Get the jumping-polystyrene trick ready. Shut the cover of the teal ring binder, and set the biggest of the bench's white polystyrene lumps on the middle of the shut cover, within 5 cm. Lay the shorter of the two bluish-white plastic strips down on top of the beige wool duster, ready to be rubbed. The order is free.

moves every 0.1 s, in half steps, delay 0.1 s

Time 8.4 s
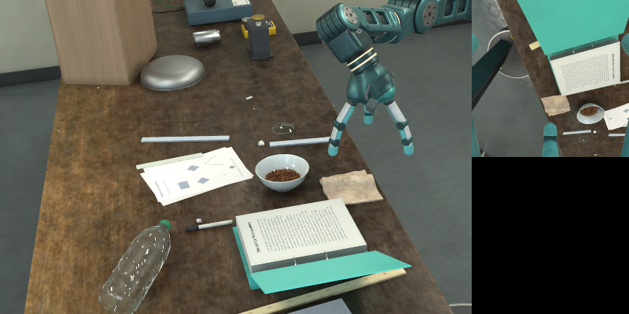C531 R548687570500600500420500559148t500416653i573542653m427542653e578643627

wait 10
R501506498501502503500t500506500i495497500m505497500
R500514494503504503500t500512500i490494500m510494500
R500526489504506506500t500511500i490494500m510494500
R499532485506508508500t500508500i491495500m509495500
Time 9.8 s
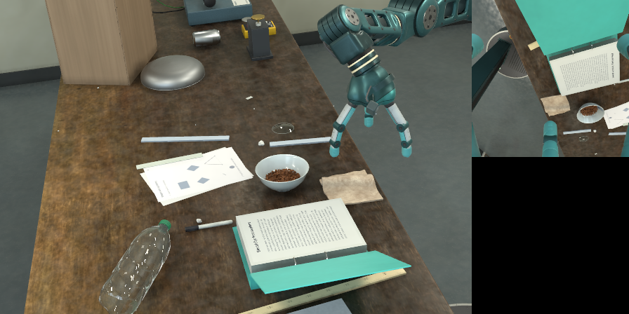C531 R547689569498600501421498561133t500425653i565537653m435537653e579644626

R500544483507510511500t500506500i491495500m509495500
R501548479506512513500t500505500i491495500m509495500
R500558475507514517500t500506500i491495500m509495500
R501562473508516520500t500507500i491495500m509495500
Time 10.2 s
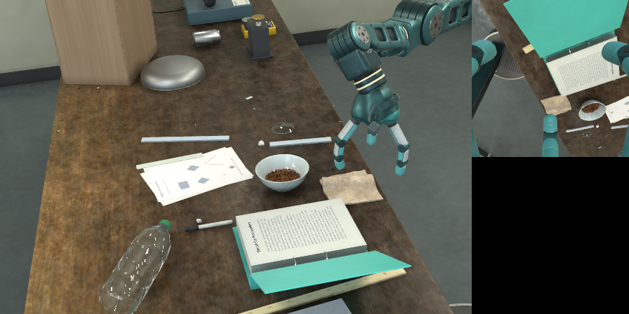C531 R547697566492599506425490566113t500433653i555532653m445532653e581650624

R504564472507516522500t500508500i490494500m510494500
R504566472507514524500t500508500i490494500m510494500
R505566474504514525500t500508499i490494497m510494497
R507566475503514527500t500508500i490494492m510494492
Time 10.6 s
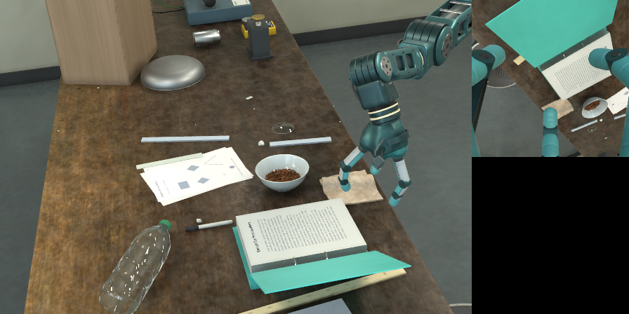C531 R547712560476596514437474573086t500443653i542524653m458524653e589663618

R507566473501514528500t500508500i490494488m510494488
R509562474500514530500t500510497i491495487m509495487
R512556477498512529500t500512491i496498493m504498493
R514550479497510527500t500511489i497498496m503498496
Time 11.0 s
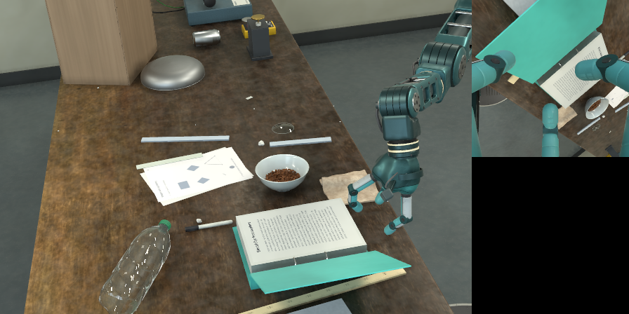C531 R548724556461590518450463578060t500453652i530517641m470517641e595672616

R513542481496506524500t500511489i501500500m499500500
R512536483494504523500t500511497i492496496m508496496
R511530487495504521500t500498502i499500499m501500499
R512524491497504516500t500498499
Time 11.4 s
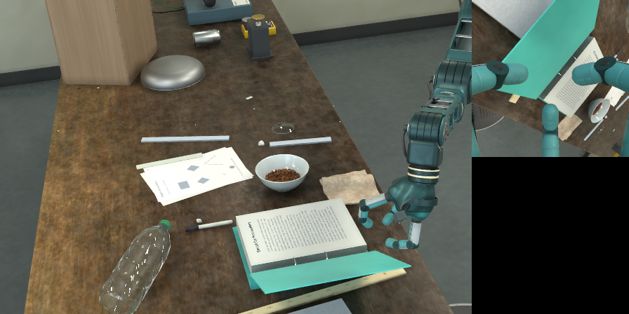C531 R550733552447583519462457582045t500469640i527515637m473515637e602683615

R509516493496502511500t500502496i497498498m503498498
R506512496497500509500t500502495i501501501m498501501
R503506499i502501501m498501501
hold
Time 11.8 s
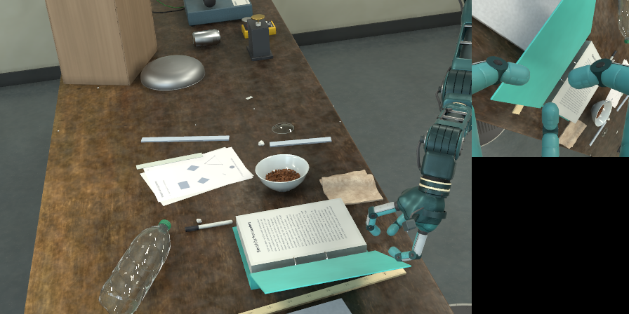C531 R552737550440578517468456584041t500469638i524514635m476514635e607689616

hold
hold
R500504500
R500518500e500516500
R500534500e500534500
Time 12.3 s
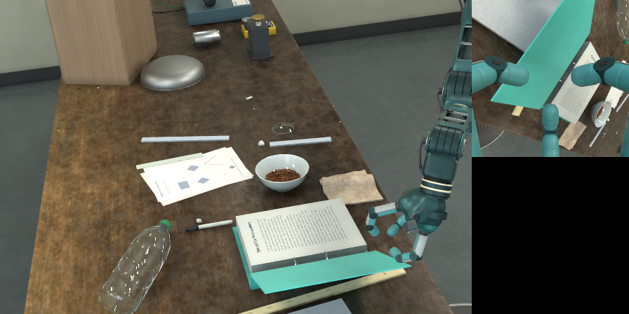C531 R552738550439577517468456584046t500468636i527516636m473516636e607689616

R502548501e500546500
R500554500e500544500
R500550500e500542500
R500540500e500542500
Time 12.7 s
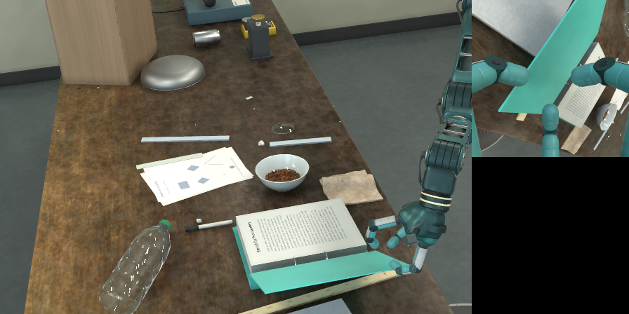C531 R552748550439577517468456584046t500468636i527516636m473516636e607699616

R500534500e500544500
R502526501e500540500
hold
R500502500
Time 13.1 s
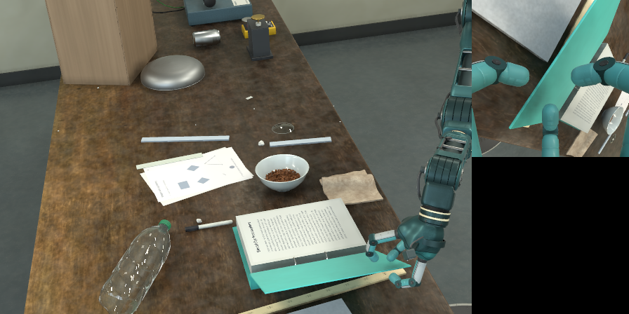C531 R552755550439577517468456584046t500468636i527516636m473516636e607707616

hold
hold
hold
R496512518
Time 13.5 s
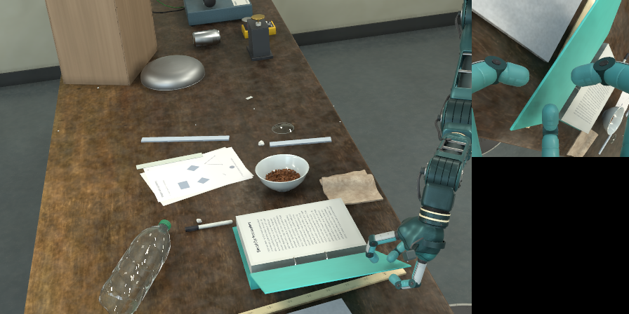C531 R552755550439577517468456584046t500468636i527516636m473516636e607706616

R492522535498500499500
R488518551494502500500
R487498561489506500500
R487464567480510502500
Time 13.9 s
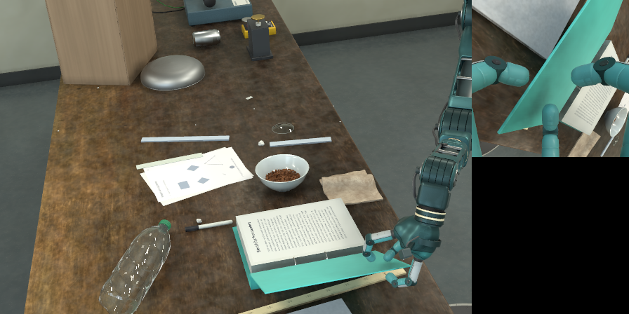C531 R551758557439578515468459585046t500468636i527516636m473516636e607721624

R485432571472512501500
R483418583466516501500t500501500
R481418602463520497500
R477428619462520495500
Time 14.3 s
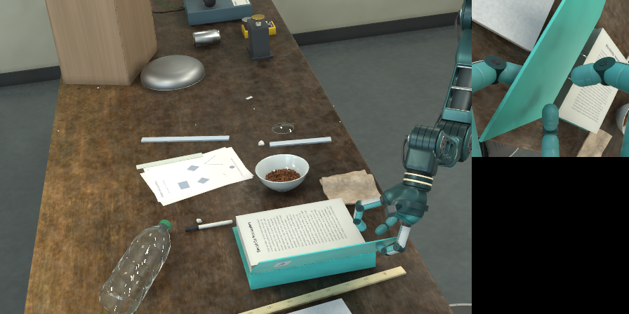C531 R548747571440580505475475593046t500468636i527516636m473516636e606731633

R476440629461520490500
R476460636462518487500
R476478640463518485500
R477498643466516482500
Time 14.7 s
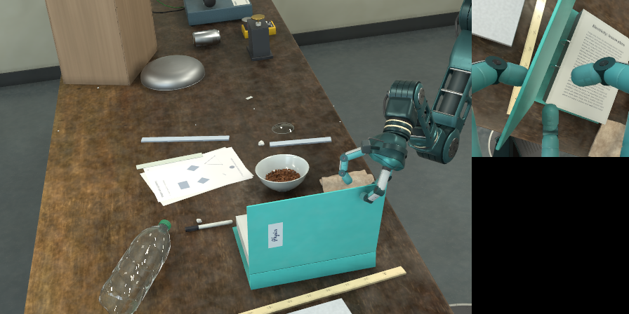C531 R543734600445583487488508599046t500469637i527516636m473516636e600742655

R478514641467512480500
R479534637467510480500
R479552632467508478500
R482572623467504478500
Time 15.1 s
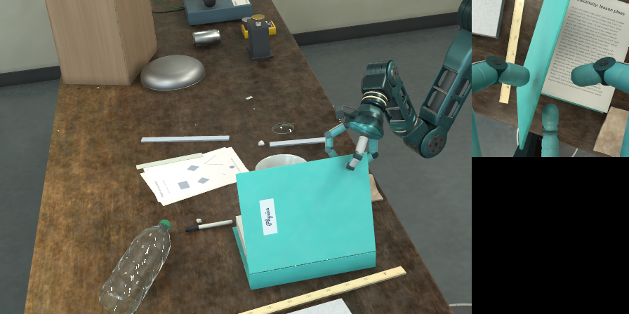C531 R540737625454584473498530595046t500469637i527516636m473516636e600749672

R484586613467502478500
R486600599467500478500
R488610583469498479500
R490612564471496481500
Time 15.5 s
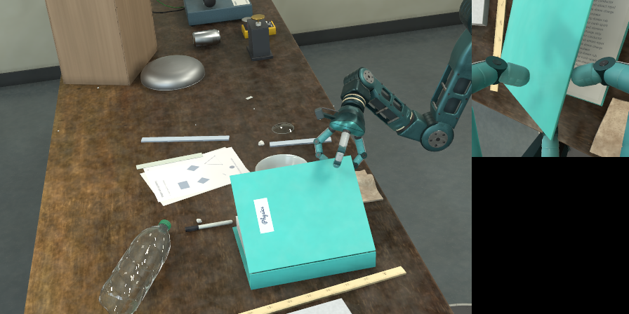C531 R537757651469581450507554584046t500469637i527516636m473516637e613755691

R492606546474494482500
R499590534481494487500
R506574525488496492500
R512556519495498496500
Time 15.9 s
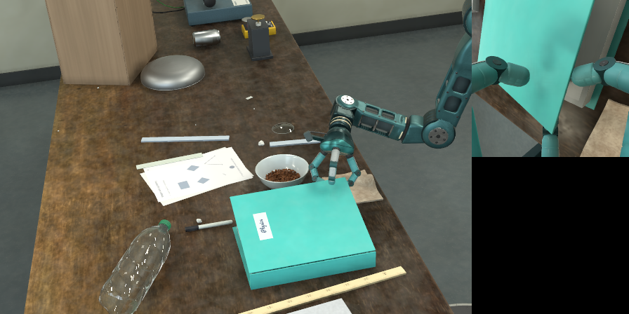C531 R536776659479574436510566574046t500469637i527516636m473516637e614755694

R514540514
R510528508
R505520504
R501512503
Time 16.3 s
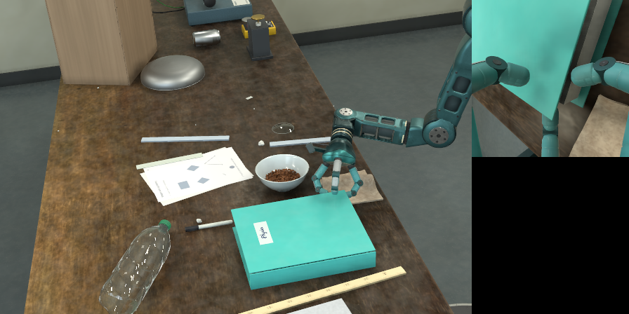C531 R539785662480573434510568572046t500469637i527516636m473516637e615756695

R499510502
R499508502
R500508500
R500508500m501500499
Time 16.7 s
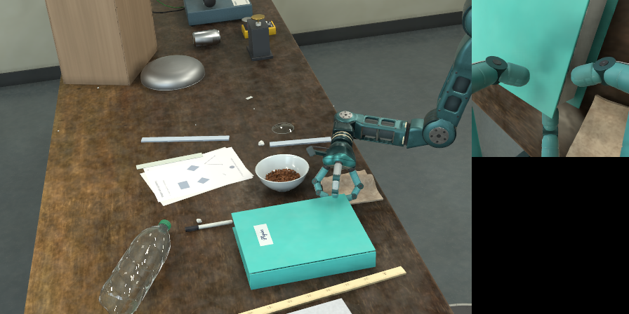C531 R539788663481573435510568573046t500469637i527516636m473516637e615756695

R500508500
hold
hold
R501500503m500500501
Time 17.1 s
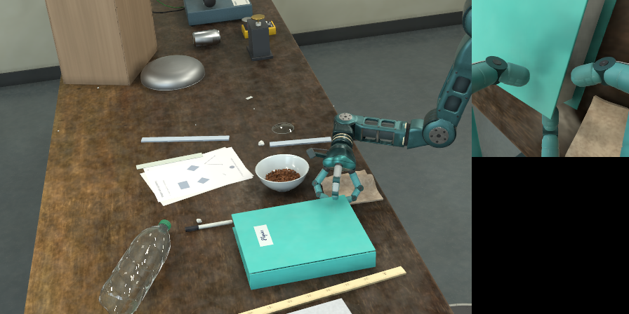C531 R539789663481573435510568573045t500469637i527516636m473515636e615756695

R513498511
R523490519
R524468523
R515444524
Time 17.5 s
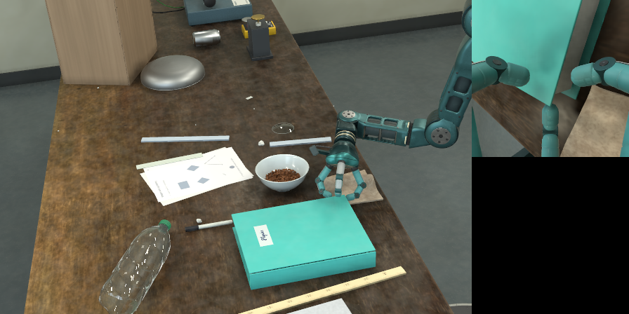C531 R542788665480573435510568573046t500469636i527516636m473516637e617756695

R496424528501506496500
R476422538503514492500
R453452562506528489500
R437490588510538484500
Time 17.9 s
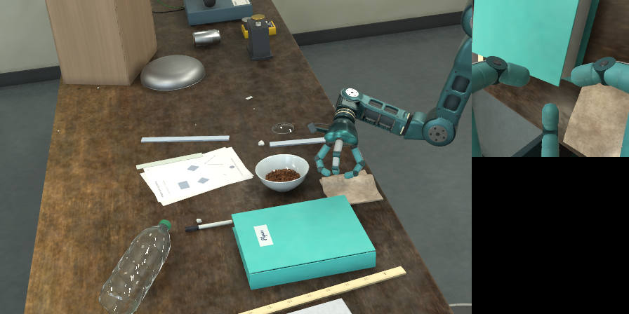C531 R539773673478575437518566573046t500469636i527516636m473516637e616756697

R433512606510544482500
R437516613512544485500
R445516621512546485500
R452514623511546487500
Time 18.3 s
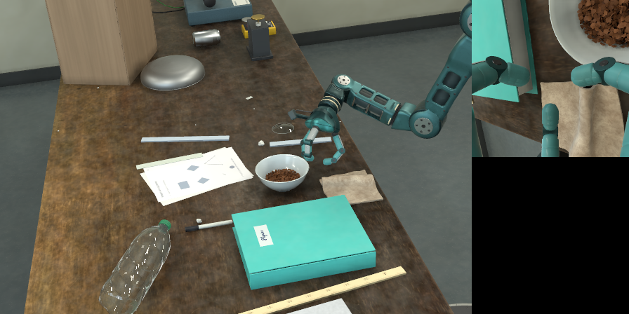C531 R525776699470583453551556566046t500469636i527516636m473516637e607752705

R461512624511544487500
R466510626511544487500
R476506629510544489500
R484504630512544489500
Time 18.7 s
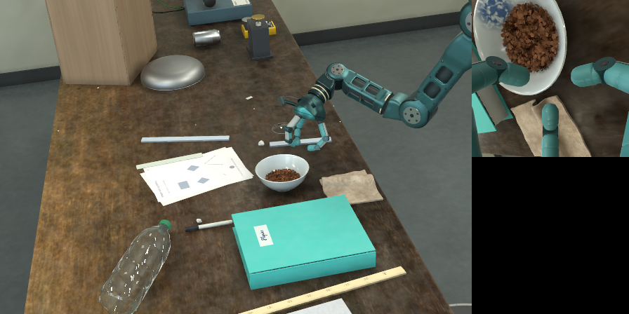C531 R518777722466588467572547551046t500469636i527516636m473516637e604748712

R492502631512542489500
R497502628512542491500
R503512624512540491500
R507526613509536493500
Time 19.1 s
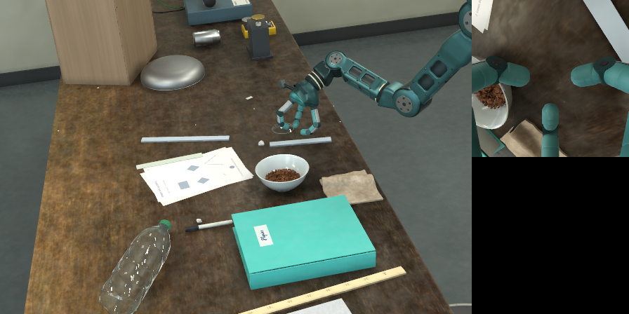C531 R517779753465593486589537527046t500469636i527516636m473516637e600743722

R508548579506524494500
R506564542505512498500
R504560514504504499500
R502540501
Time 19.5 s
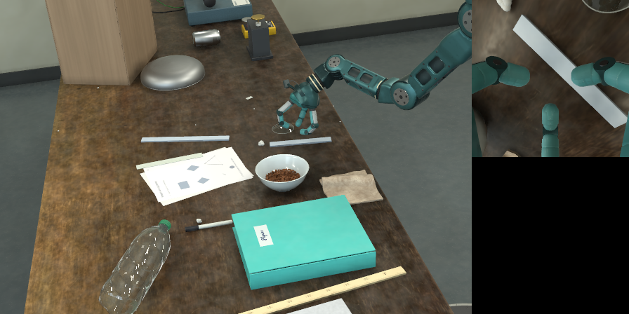C531 R518789765467594492592534518046t500469636i527516636m473515637e600741725

R501520498
hold
hold
hold
R501514498
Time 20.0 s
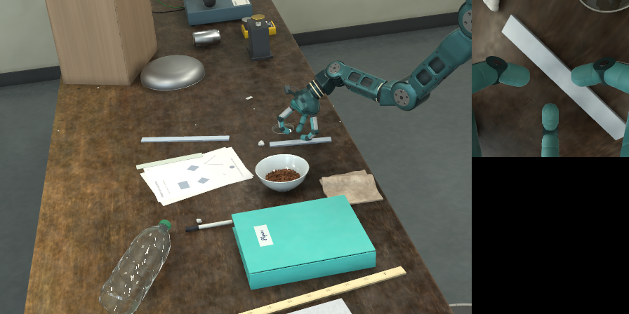C531 R518792765466594493592534518046t500469636i527516636m473515637e600741725

R503528499
R502532501
R500526500500502500500
R500518500
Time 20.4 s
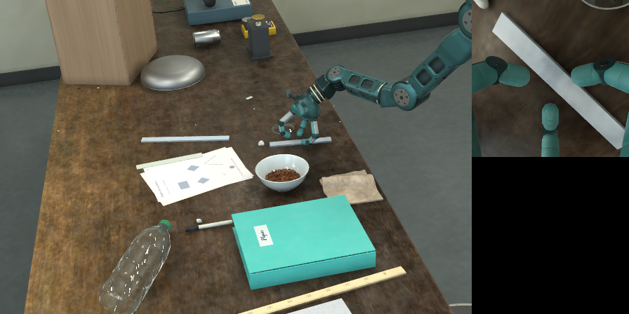C531 R518798765466594493592534518046t500469636i527516636m473516637e600741725

R500516500
hold
hold
R500508500t500501500i498499500m502499500
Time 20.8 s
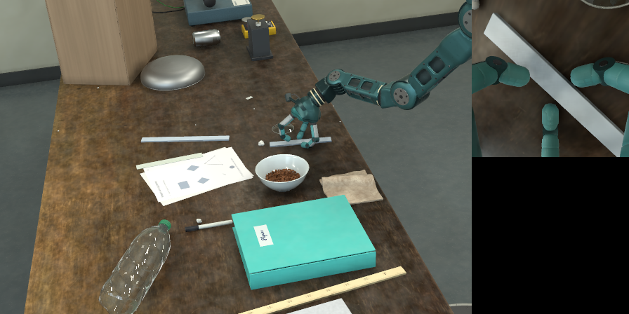C531 R518799765466594494592534517045t500469636i527515636m474515636e600741726

R500510500t500507500i493496500m507496500
Rt500512500i490494501m510494501
Rt500502500i498499501m501499501
Rt500504497i495497497m505497497
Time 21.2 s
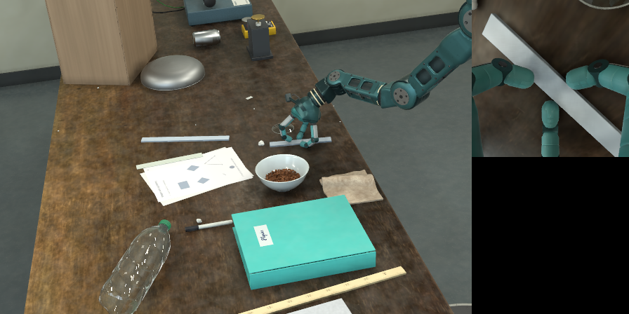C531 R518800765466594494592534517031t500476637i521512636m480512636e600741726

Rt500509493i487492490m513492490
Rt500517489i479488483m521488483
Rt500514491i477487481m523487481
Rt500506497
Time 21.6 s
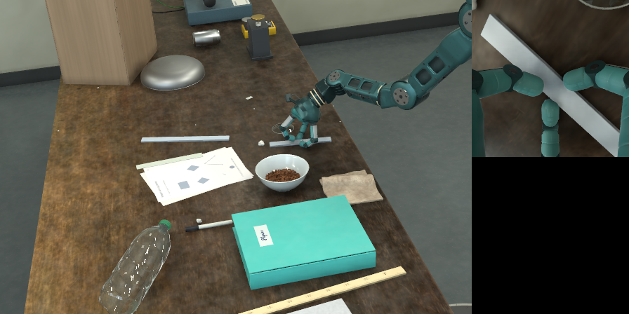C531 R518800765466594494592534517023t500487629i520512635m480511635e600741726

R501504498t500500502
R501490498
R501474498i477487482m522487482
R500454500i478487483m521488483
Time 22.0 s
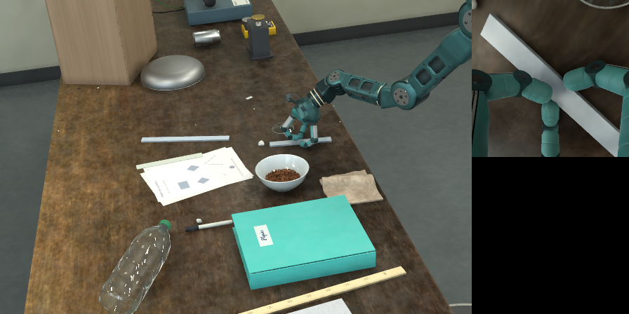C531 R518799765467594494592534517019t500492628i520512635m480511635e600741725

R500448500t500498501i479488484m520488485
R500456500i480489485m519489486
R500470500t500498501i481489485m518489486
R500486500i481489486m518490487
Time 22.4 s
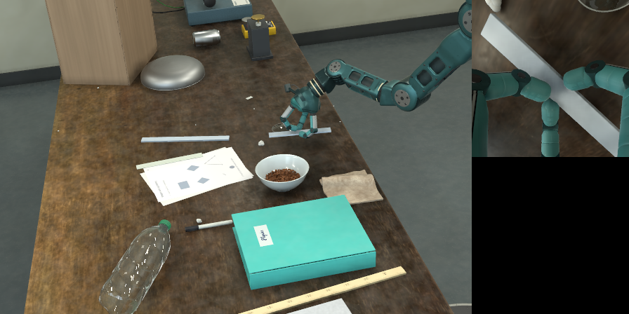C531 R518789765466594494592534517020t500490629i520512636m481511635e601742725

Ri481489485m518489486
R500500500i480489484m519489485
Rt500501499i480488484m520489485
R500496500i479488483m520488484
R500478500
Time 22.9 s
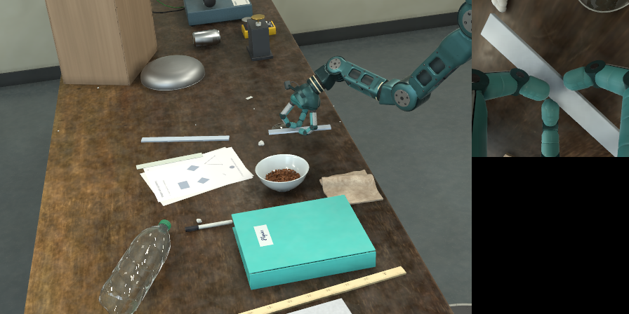C531 R518788765466594494592534517021t500490629i520512636m481511635e601742725

R498458495
R496438475501498498500
R495432447501496498500
R498454415501496496500
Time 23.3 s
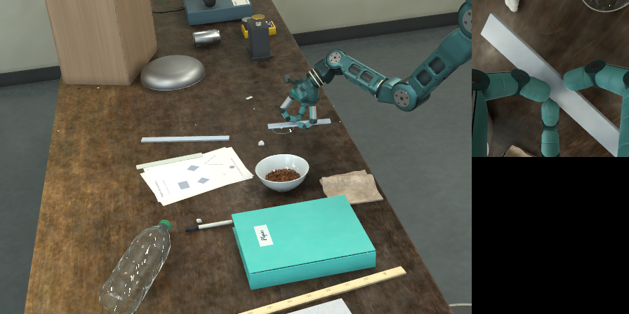C531 R518780763467594494592534518020t500491628i520512636m481511635e600742724

R504484387500496494500
R509504372500494494500
R516510370501494496500i479488484
R526510371501494498500
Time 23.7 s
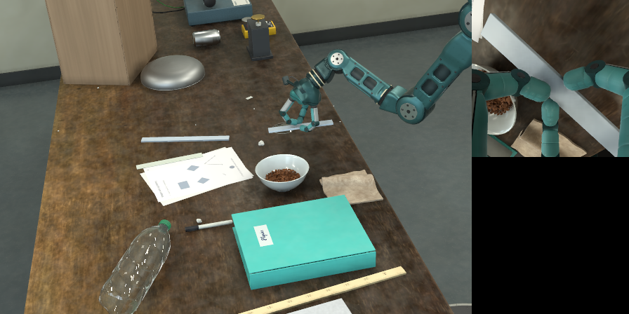C531 R518775741470595494593531521020t500491628i520512636m481511635e603748713

R536506375m520489485
R548502377500496500500
R555496379500496500500
R564490385i480488483m519489485
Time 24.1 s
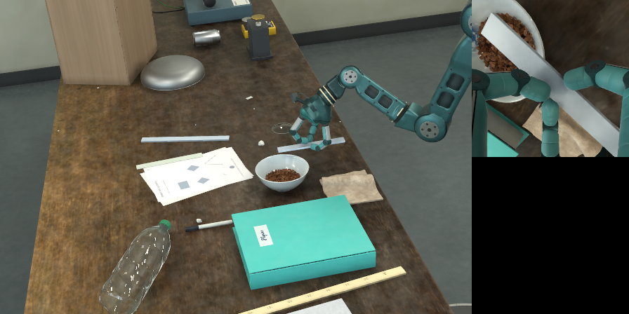C531 R527776711471595494592530525020t500491628i520512636m481511635e617756696

R570488391497496501500t500499501i480488484
R576498398496496505500
R576516410494496504500m519489486
R563552435495498502500
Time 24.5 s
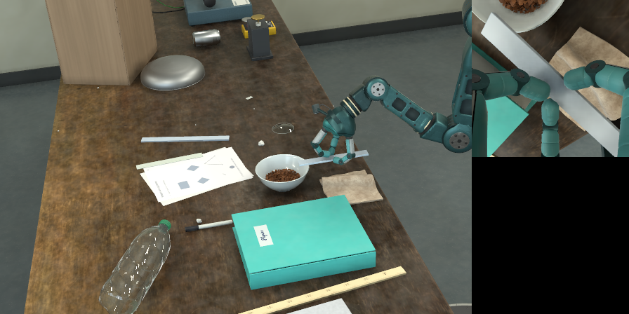C531 R542775689469595492591532526020t500490629i520512636m481511635e636759689

R543582462497498503500
R522592485
R510582497
R502560501500502500500
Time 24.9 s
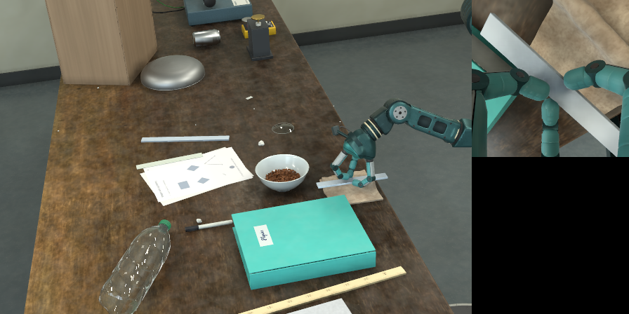C531 R550789681467594490590534527020t500490629i520512636m481511635e648758688

R500540500
R500520500500500500500
Rt500505498i476486482m522487484
Rt500505499i476486483
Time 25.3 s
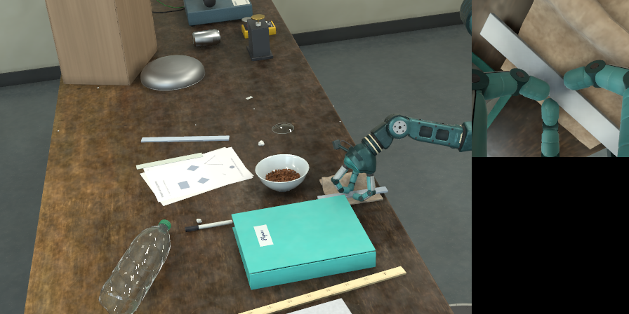C531 R550798682467594490590534526020t500490629i520512636m481511635e650758688

hold
Rt500488509i495497500m503498501
Ri494497499
Ri494496498
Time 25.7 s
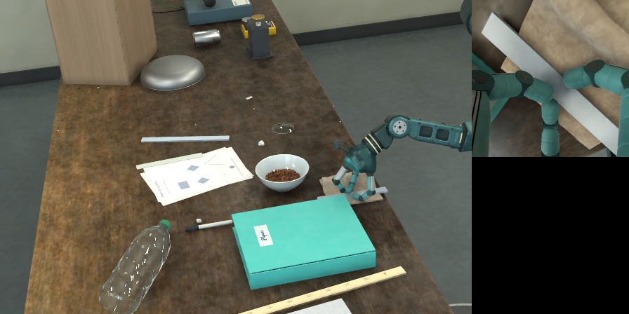C531 R550798682467594490590534526021t500488633i520511638m481511638e650758688

Ri494496497m504498498
Ri493496496m505497497
Rm506497497
Rt500495500i497498496m502499497
Rt500490500i502501496m496502497
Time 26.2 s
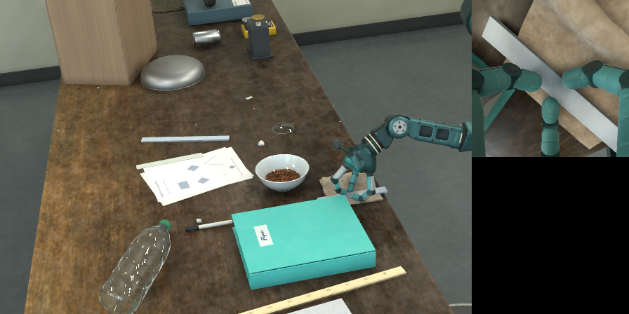C531 R550798682467594490590534526025t500482637i519511638m481511638e650758688

R500504500t500490500i504502496m495503497
Ri505503498m494503498
Ri504503501m496502500
Ri503502502m498501501
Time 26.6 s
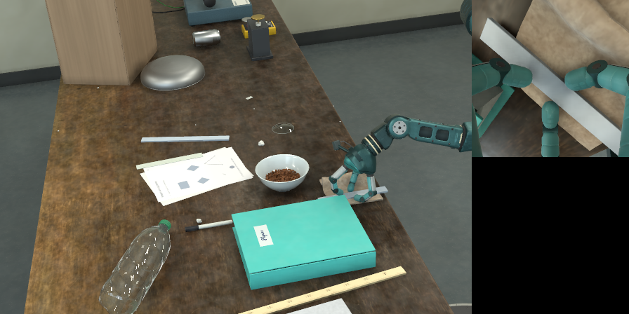C531 R550798682467594490590534526039t500471637i523513634m476514635e650758688

hold
hold
R498490499
R494470498
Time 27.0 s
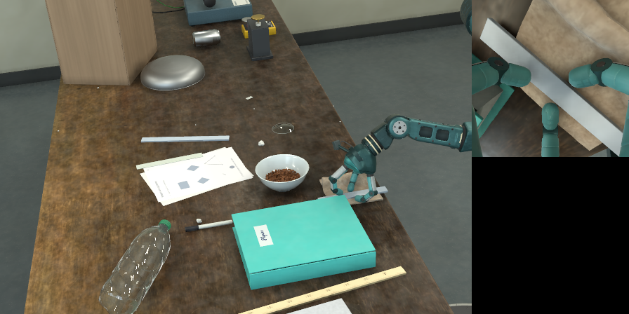C531 R550798682467594490590534526042t500470637i525514636m475515636e650758688

R491442497500498500500
R487414500
R476400508498502499500
R457406527499508497500
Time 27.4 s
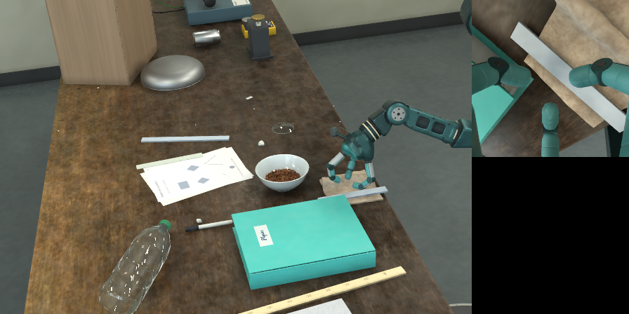C531 R548784681467594490590534527042t500470637i525515636m475515636e646758688

R431432546499514497500
R406474562501520498500
R392506577501522496500
R390518584499522496500
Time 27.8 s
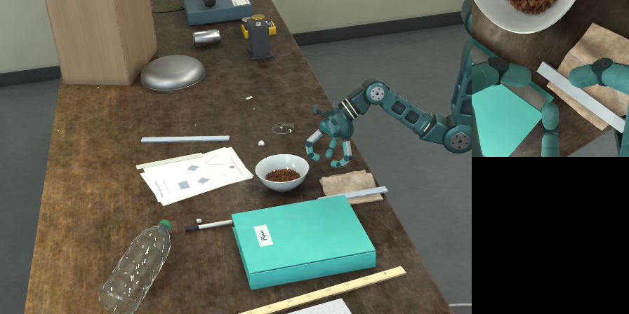C531 R529774694468595494593532515042t500470637i525515636m475515636e621757691

R393518592499522497500
R399516600501522498500
R407512607503522499500
R413506614503522499500
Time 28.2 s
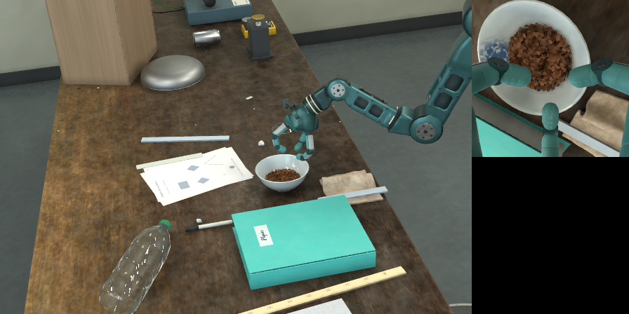C531 R510777712470595497595530501042t500470637i525515636m475515636e606753697

R422502619501522498500
R432494627501522498500
R443490631503522499500
R455484633503524499500
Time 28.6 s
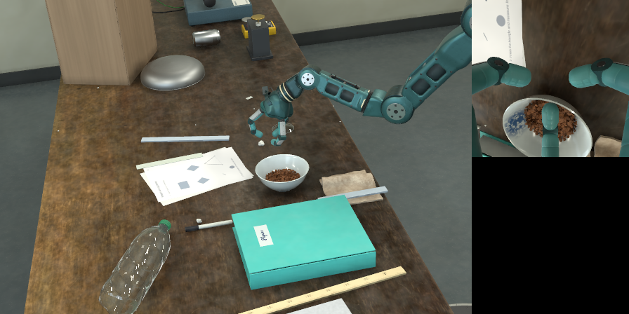C531 R494776741473596502595527485042t500470637i525515636m475515636e586738711

R468484627503522499500
R480486610503520499500
R491498586503516499500
R497514550
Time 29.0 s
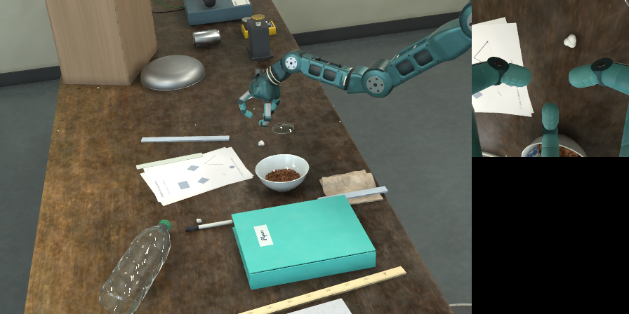C531 R489774764475597507592526471042t500470637i525515636m475515636e577724723

R499522521
R501516504502502501500
hold
hold
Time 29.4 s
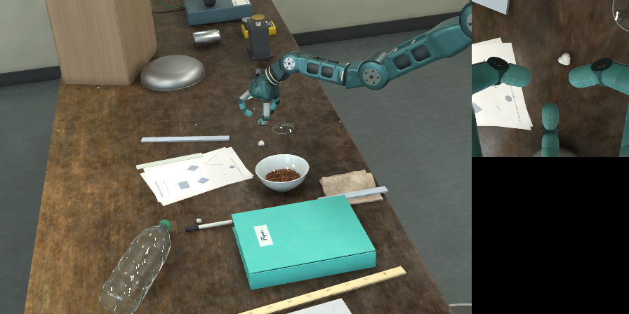C531 R489777767475597507592526470042t500470637i525515636m475515636e576722724

hold
R500504500
R500514500e500514500
R500532500e500532500
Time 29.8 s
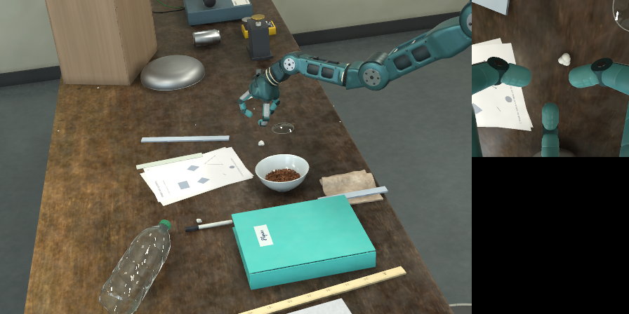C531 R489778767475597508592526470042t500470637i525515636m475515636e577723724

R500546500e500544500
R500552500e500544500
R500548500e500540500
R500542500e500538500
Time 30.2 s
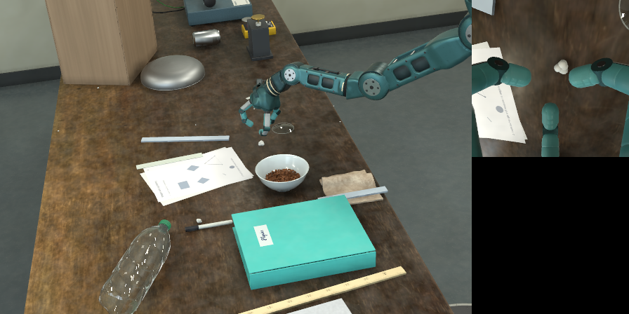C531 R489788767475597508592526470042t500470637i525515636m475515636e577732724

R500528500e500540500
Re500528500
hold
hold
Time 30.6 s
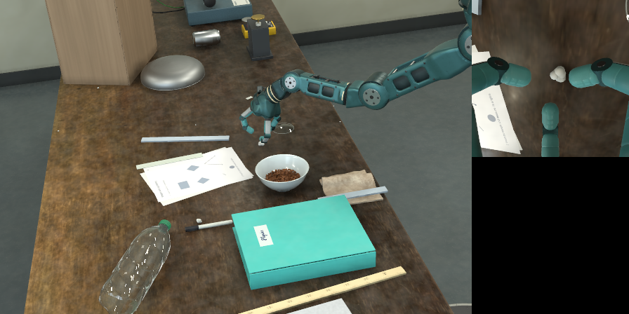C531 R489791767475597508592526470042t500470637i525515636m475515636e577738724

hold
hold
R500516500
R500532500
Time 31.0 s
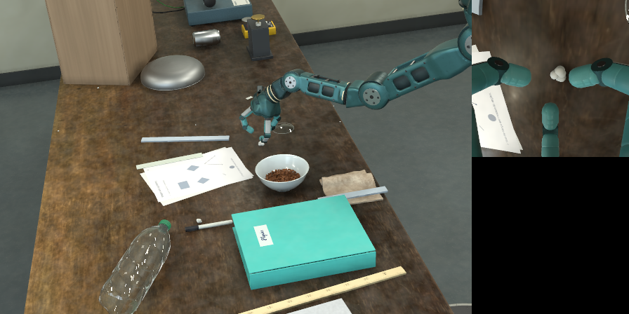C531 R489793767475597508592526470042t500470637i525515636m475515636e576737724

R500536500
R498528499
R500524500
R500520500
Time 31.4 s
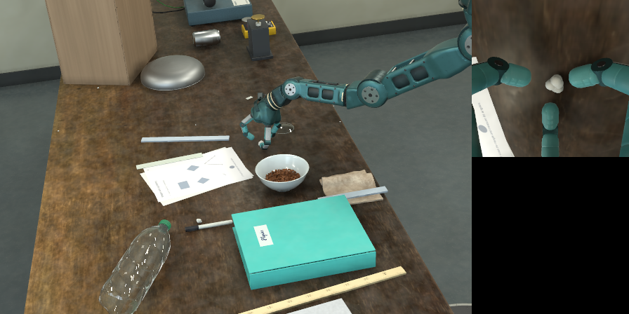C531 R489798767475597508592526470042t500470637i525515636m475515636e576736724

R502514501
hold
Rm500500501
hold
Rt500504500i499499501m502499501
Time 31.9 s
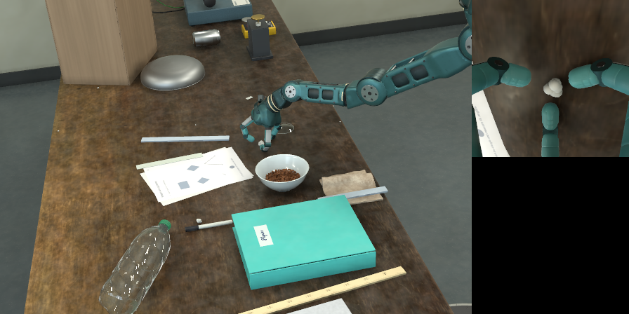C531 R489800767475596508592526470042t500470637i525514636m475515636e575735725

Rt500510500i494496501m506496501
Rt500512500i490495501m510494501
Rt500510500i490494501m510494501
Rt500508499i491495500m509495500
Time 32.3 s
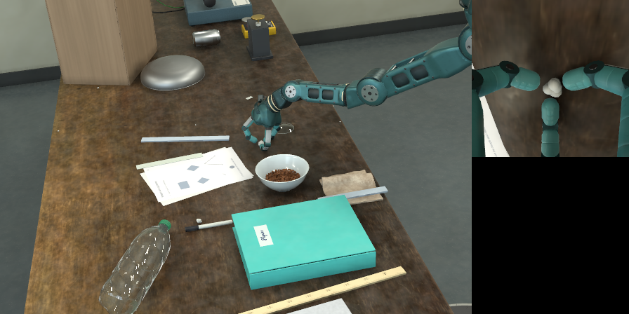C531 R489800767475597508592526470020t500482637i516509636m484509636e575735725

Rt500499499i498499499m502499499
Rt500501498i496498497m504498497
hold
Ri497498499
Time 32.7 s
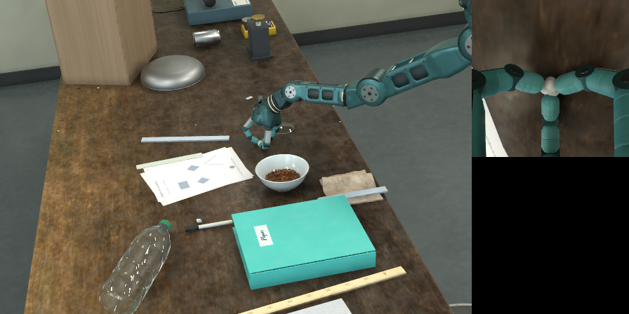C531 R489800767475597508592526470013t500484635i512507635m488507635e575735725

hold
R498500499t500502499i497498499
R498484499i497498498m503498499
R498464499i496498498
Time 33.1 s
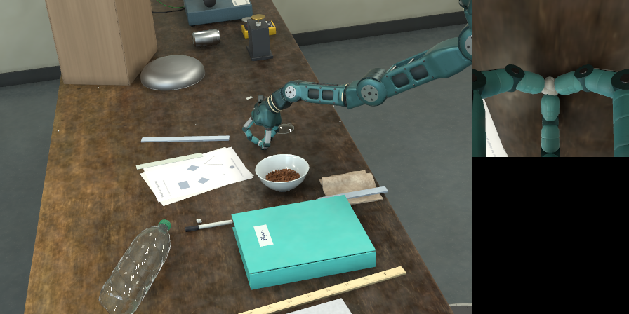C531 R489799767475597508592526470012t500485635i512507635m488507635e575736724

R500446500t500503499i495497497m505497498
R502438501t500504499i494497497m506497497
R500446500i494497496
R500464500
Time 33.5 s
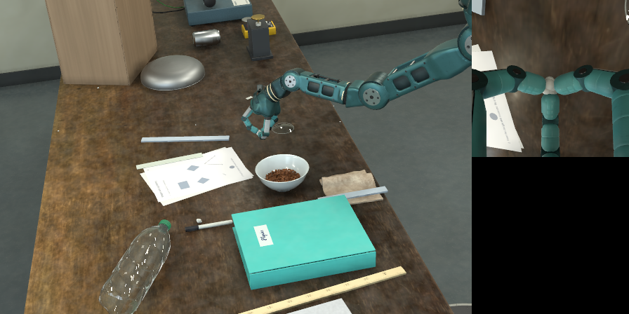C531 R489789767475596508592526470010t500486635i512507636m489506636e577738724

R500484500
Rm506497496
R500500500
hold
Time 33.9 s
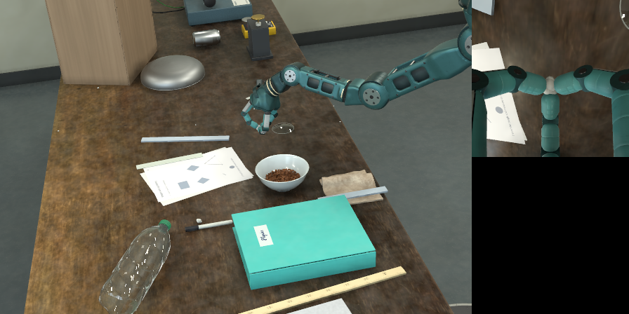C531 R489786767475597508592526470010t500486635i512507636m489506636e577738724

R499496497
R496484488501496498500
R490470473501492498500
R480470438499486497500
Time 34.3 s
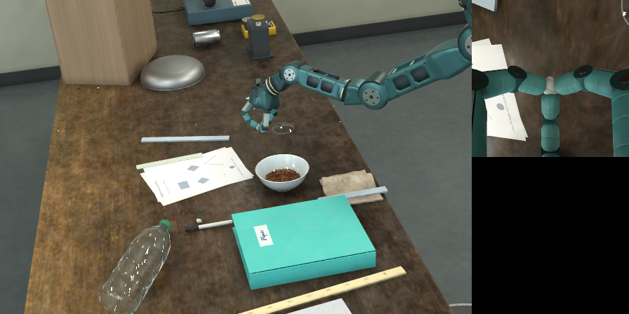C531 R488783764476597507593525472010t500487635i511507635m489506636e576737723

R471480401498478495500
R472488376498472493500
R475492366500468494500
R481494362498468493500
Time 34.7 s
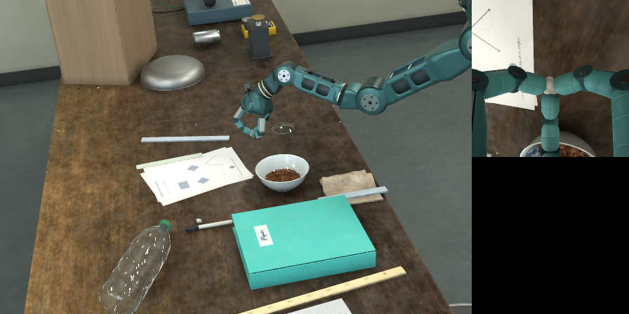C531 R483780744478598503597522487009t500487635i511507635m489506636e573738717

R487494362498468493500
R494492362501468492500
R500492360501466492500
R509492361500466494500
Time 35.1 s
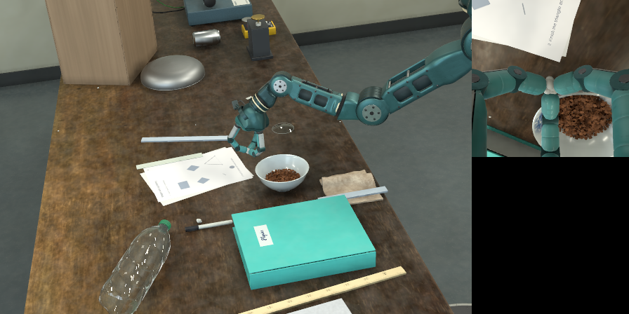C531 R481778711484599499598516514009t500487635i511507635m489506636e570740702

R514492363500466494500t500501499i493497495m506498495
R523492364501466492500
R528490366501464492500
R536492367501464492500
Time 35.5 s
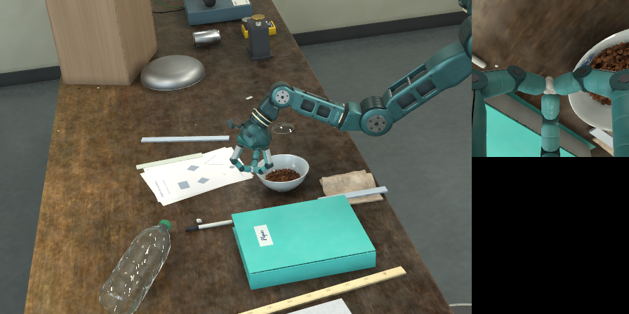C531 R485776682490599496592511538009t500486635i511506635m489506635e570742690

R541490370502464494500
R550490371502462494500
R557490374503462492500
R565490376505462493500
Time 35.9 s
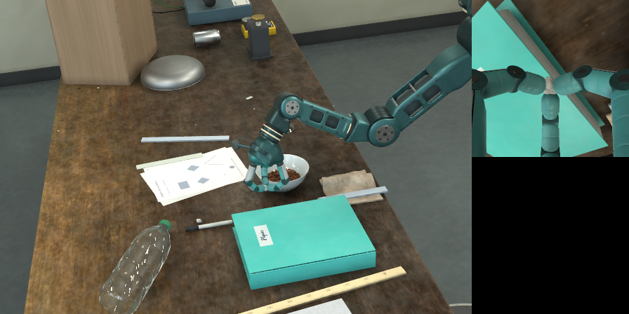C531 R495774655495600497579506561009t500486635i511506635m489506635e572743678

R569494382505462493500
R569508395504464495500
R563526412504468495500
R543546445501480496500
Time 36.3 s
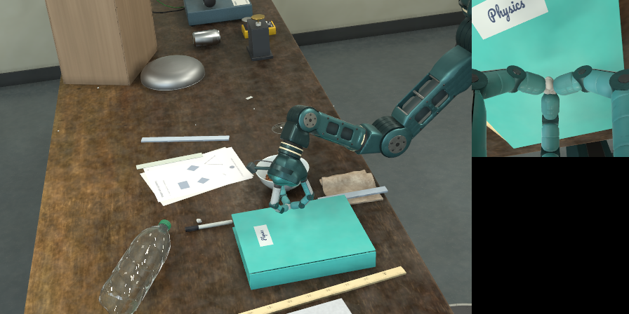C531 R508775635498600499562502578009t500486635i511506635m489506635e576745669

R521558476501490498500
R508554496
R500538500
R500520500
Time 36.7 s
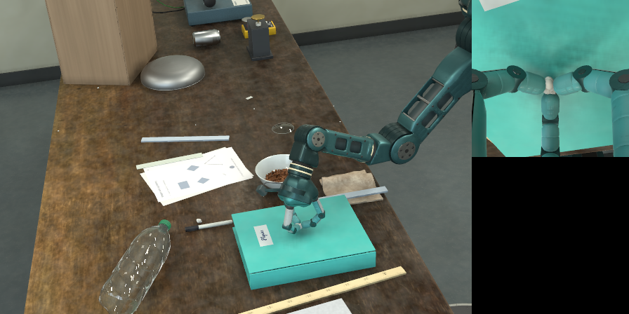C531 R512786629500600500557500582009t500486635i511506635m489506635e581749667

R500506500
R500500500
hold
Rt500501500i495498496m504498497
Ri498499499m502499499
R500502500t500499500i501500500m499500500
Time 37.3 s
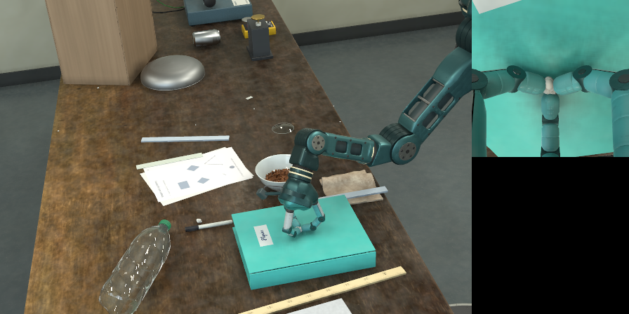C531 R512787629500600500557500582009t500486635i511506635m489506635e581749667

Rt500498500i501501500m499501500
Rt500497500i502501500m498501500
Rt500497500i502501500m497502500
R500496500t500495500i506503500m494504500
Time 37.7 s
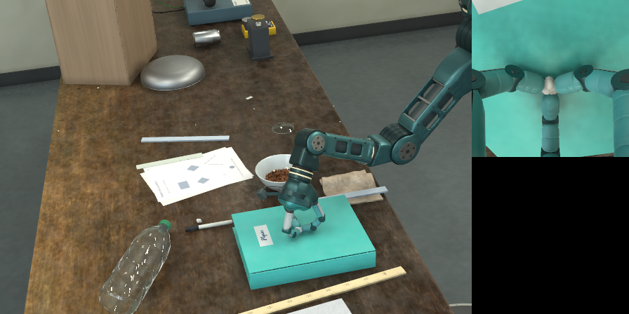C531 R512788629500600500557500582012t500484635i512507635m488507635e581749667

R500480500t500489502i510506501m489506501
R500460500t500485503i514508502m486508502
R502438501t500485508i516509509m485509509
R505424504t500490507
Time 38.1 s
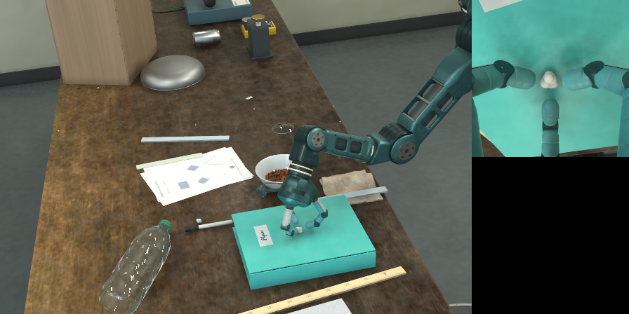C531 R512782629500600500557500582041t500470638i524514637m476514637e580748666

R516414508
R529410514m498501502
R535420516
R533432516
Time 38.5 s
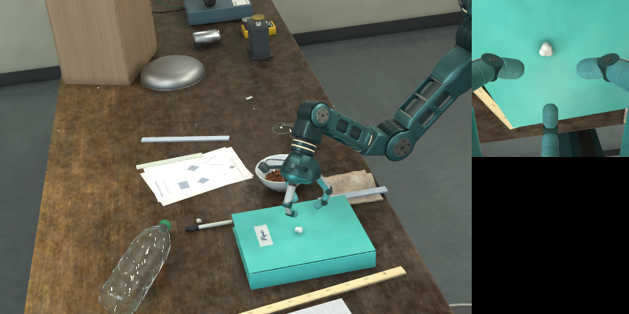C531 R516764631499600500557501582059t500462644i533519644m467519644e577745665

R525452513
R516468508t500499500
R509486505
hold
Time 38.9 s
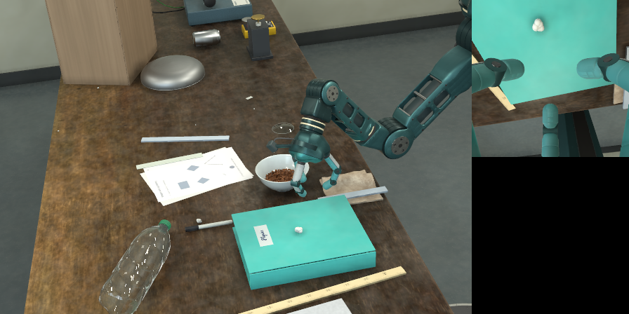C531 R521755634499600500557501582059t500462644i533519644m467519645e576744665

R500500500
hold
hold
hold
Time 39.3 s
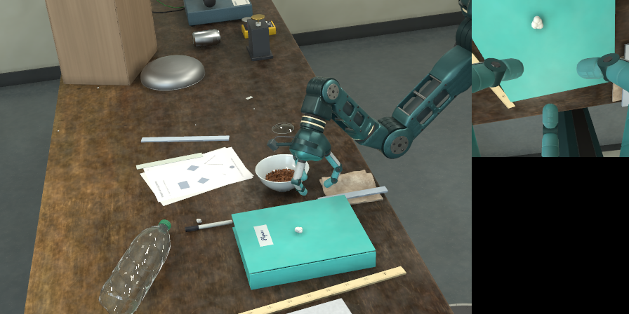C531 R521755634500600500557500582060t500462644i533519644m467519645e576743665

hold
hold
hold
hold
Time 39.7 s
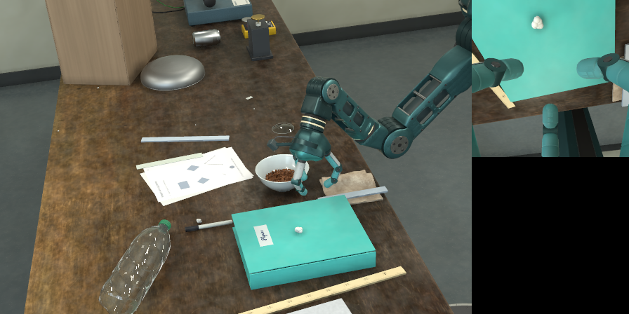C531 R521755634500600500557500582060t500462644i533519644m467519645e576743665

hold
hold
hold
hold
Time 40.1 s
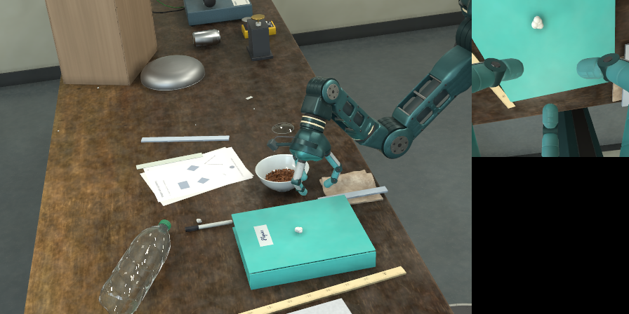C531 R521755634500600500557500582060t500462644i533519644m467519645e576743665

done
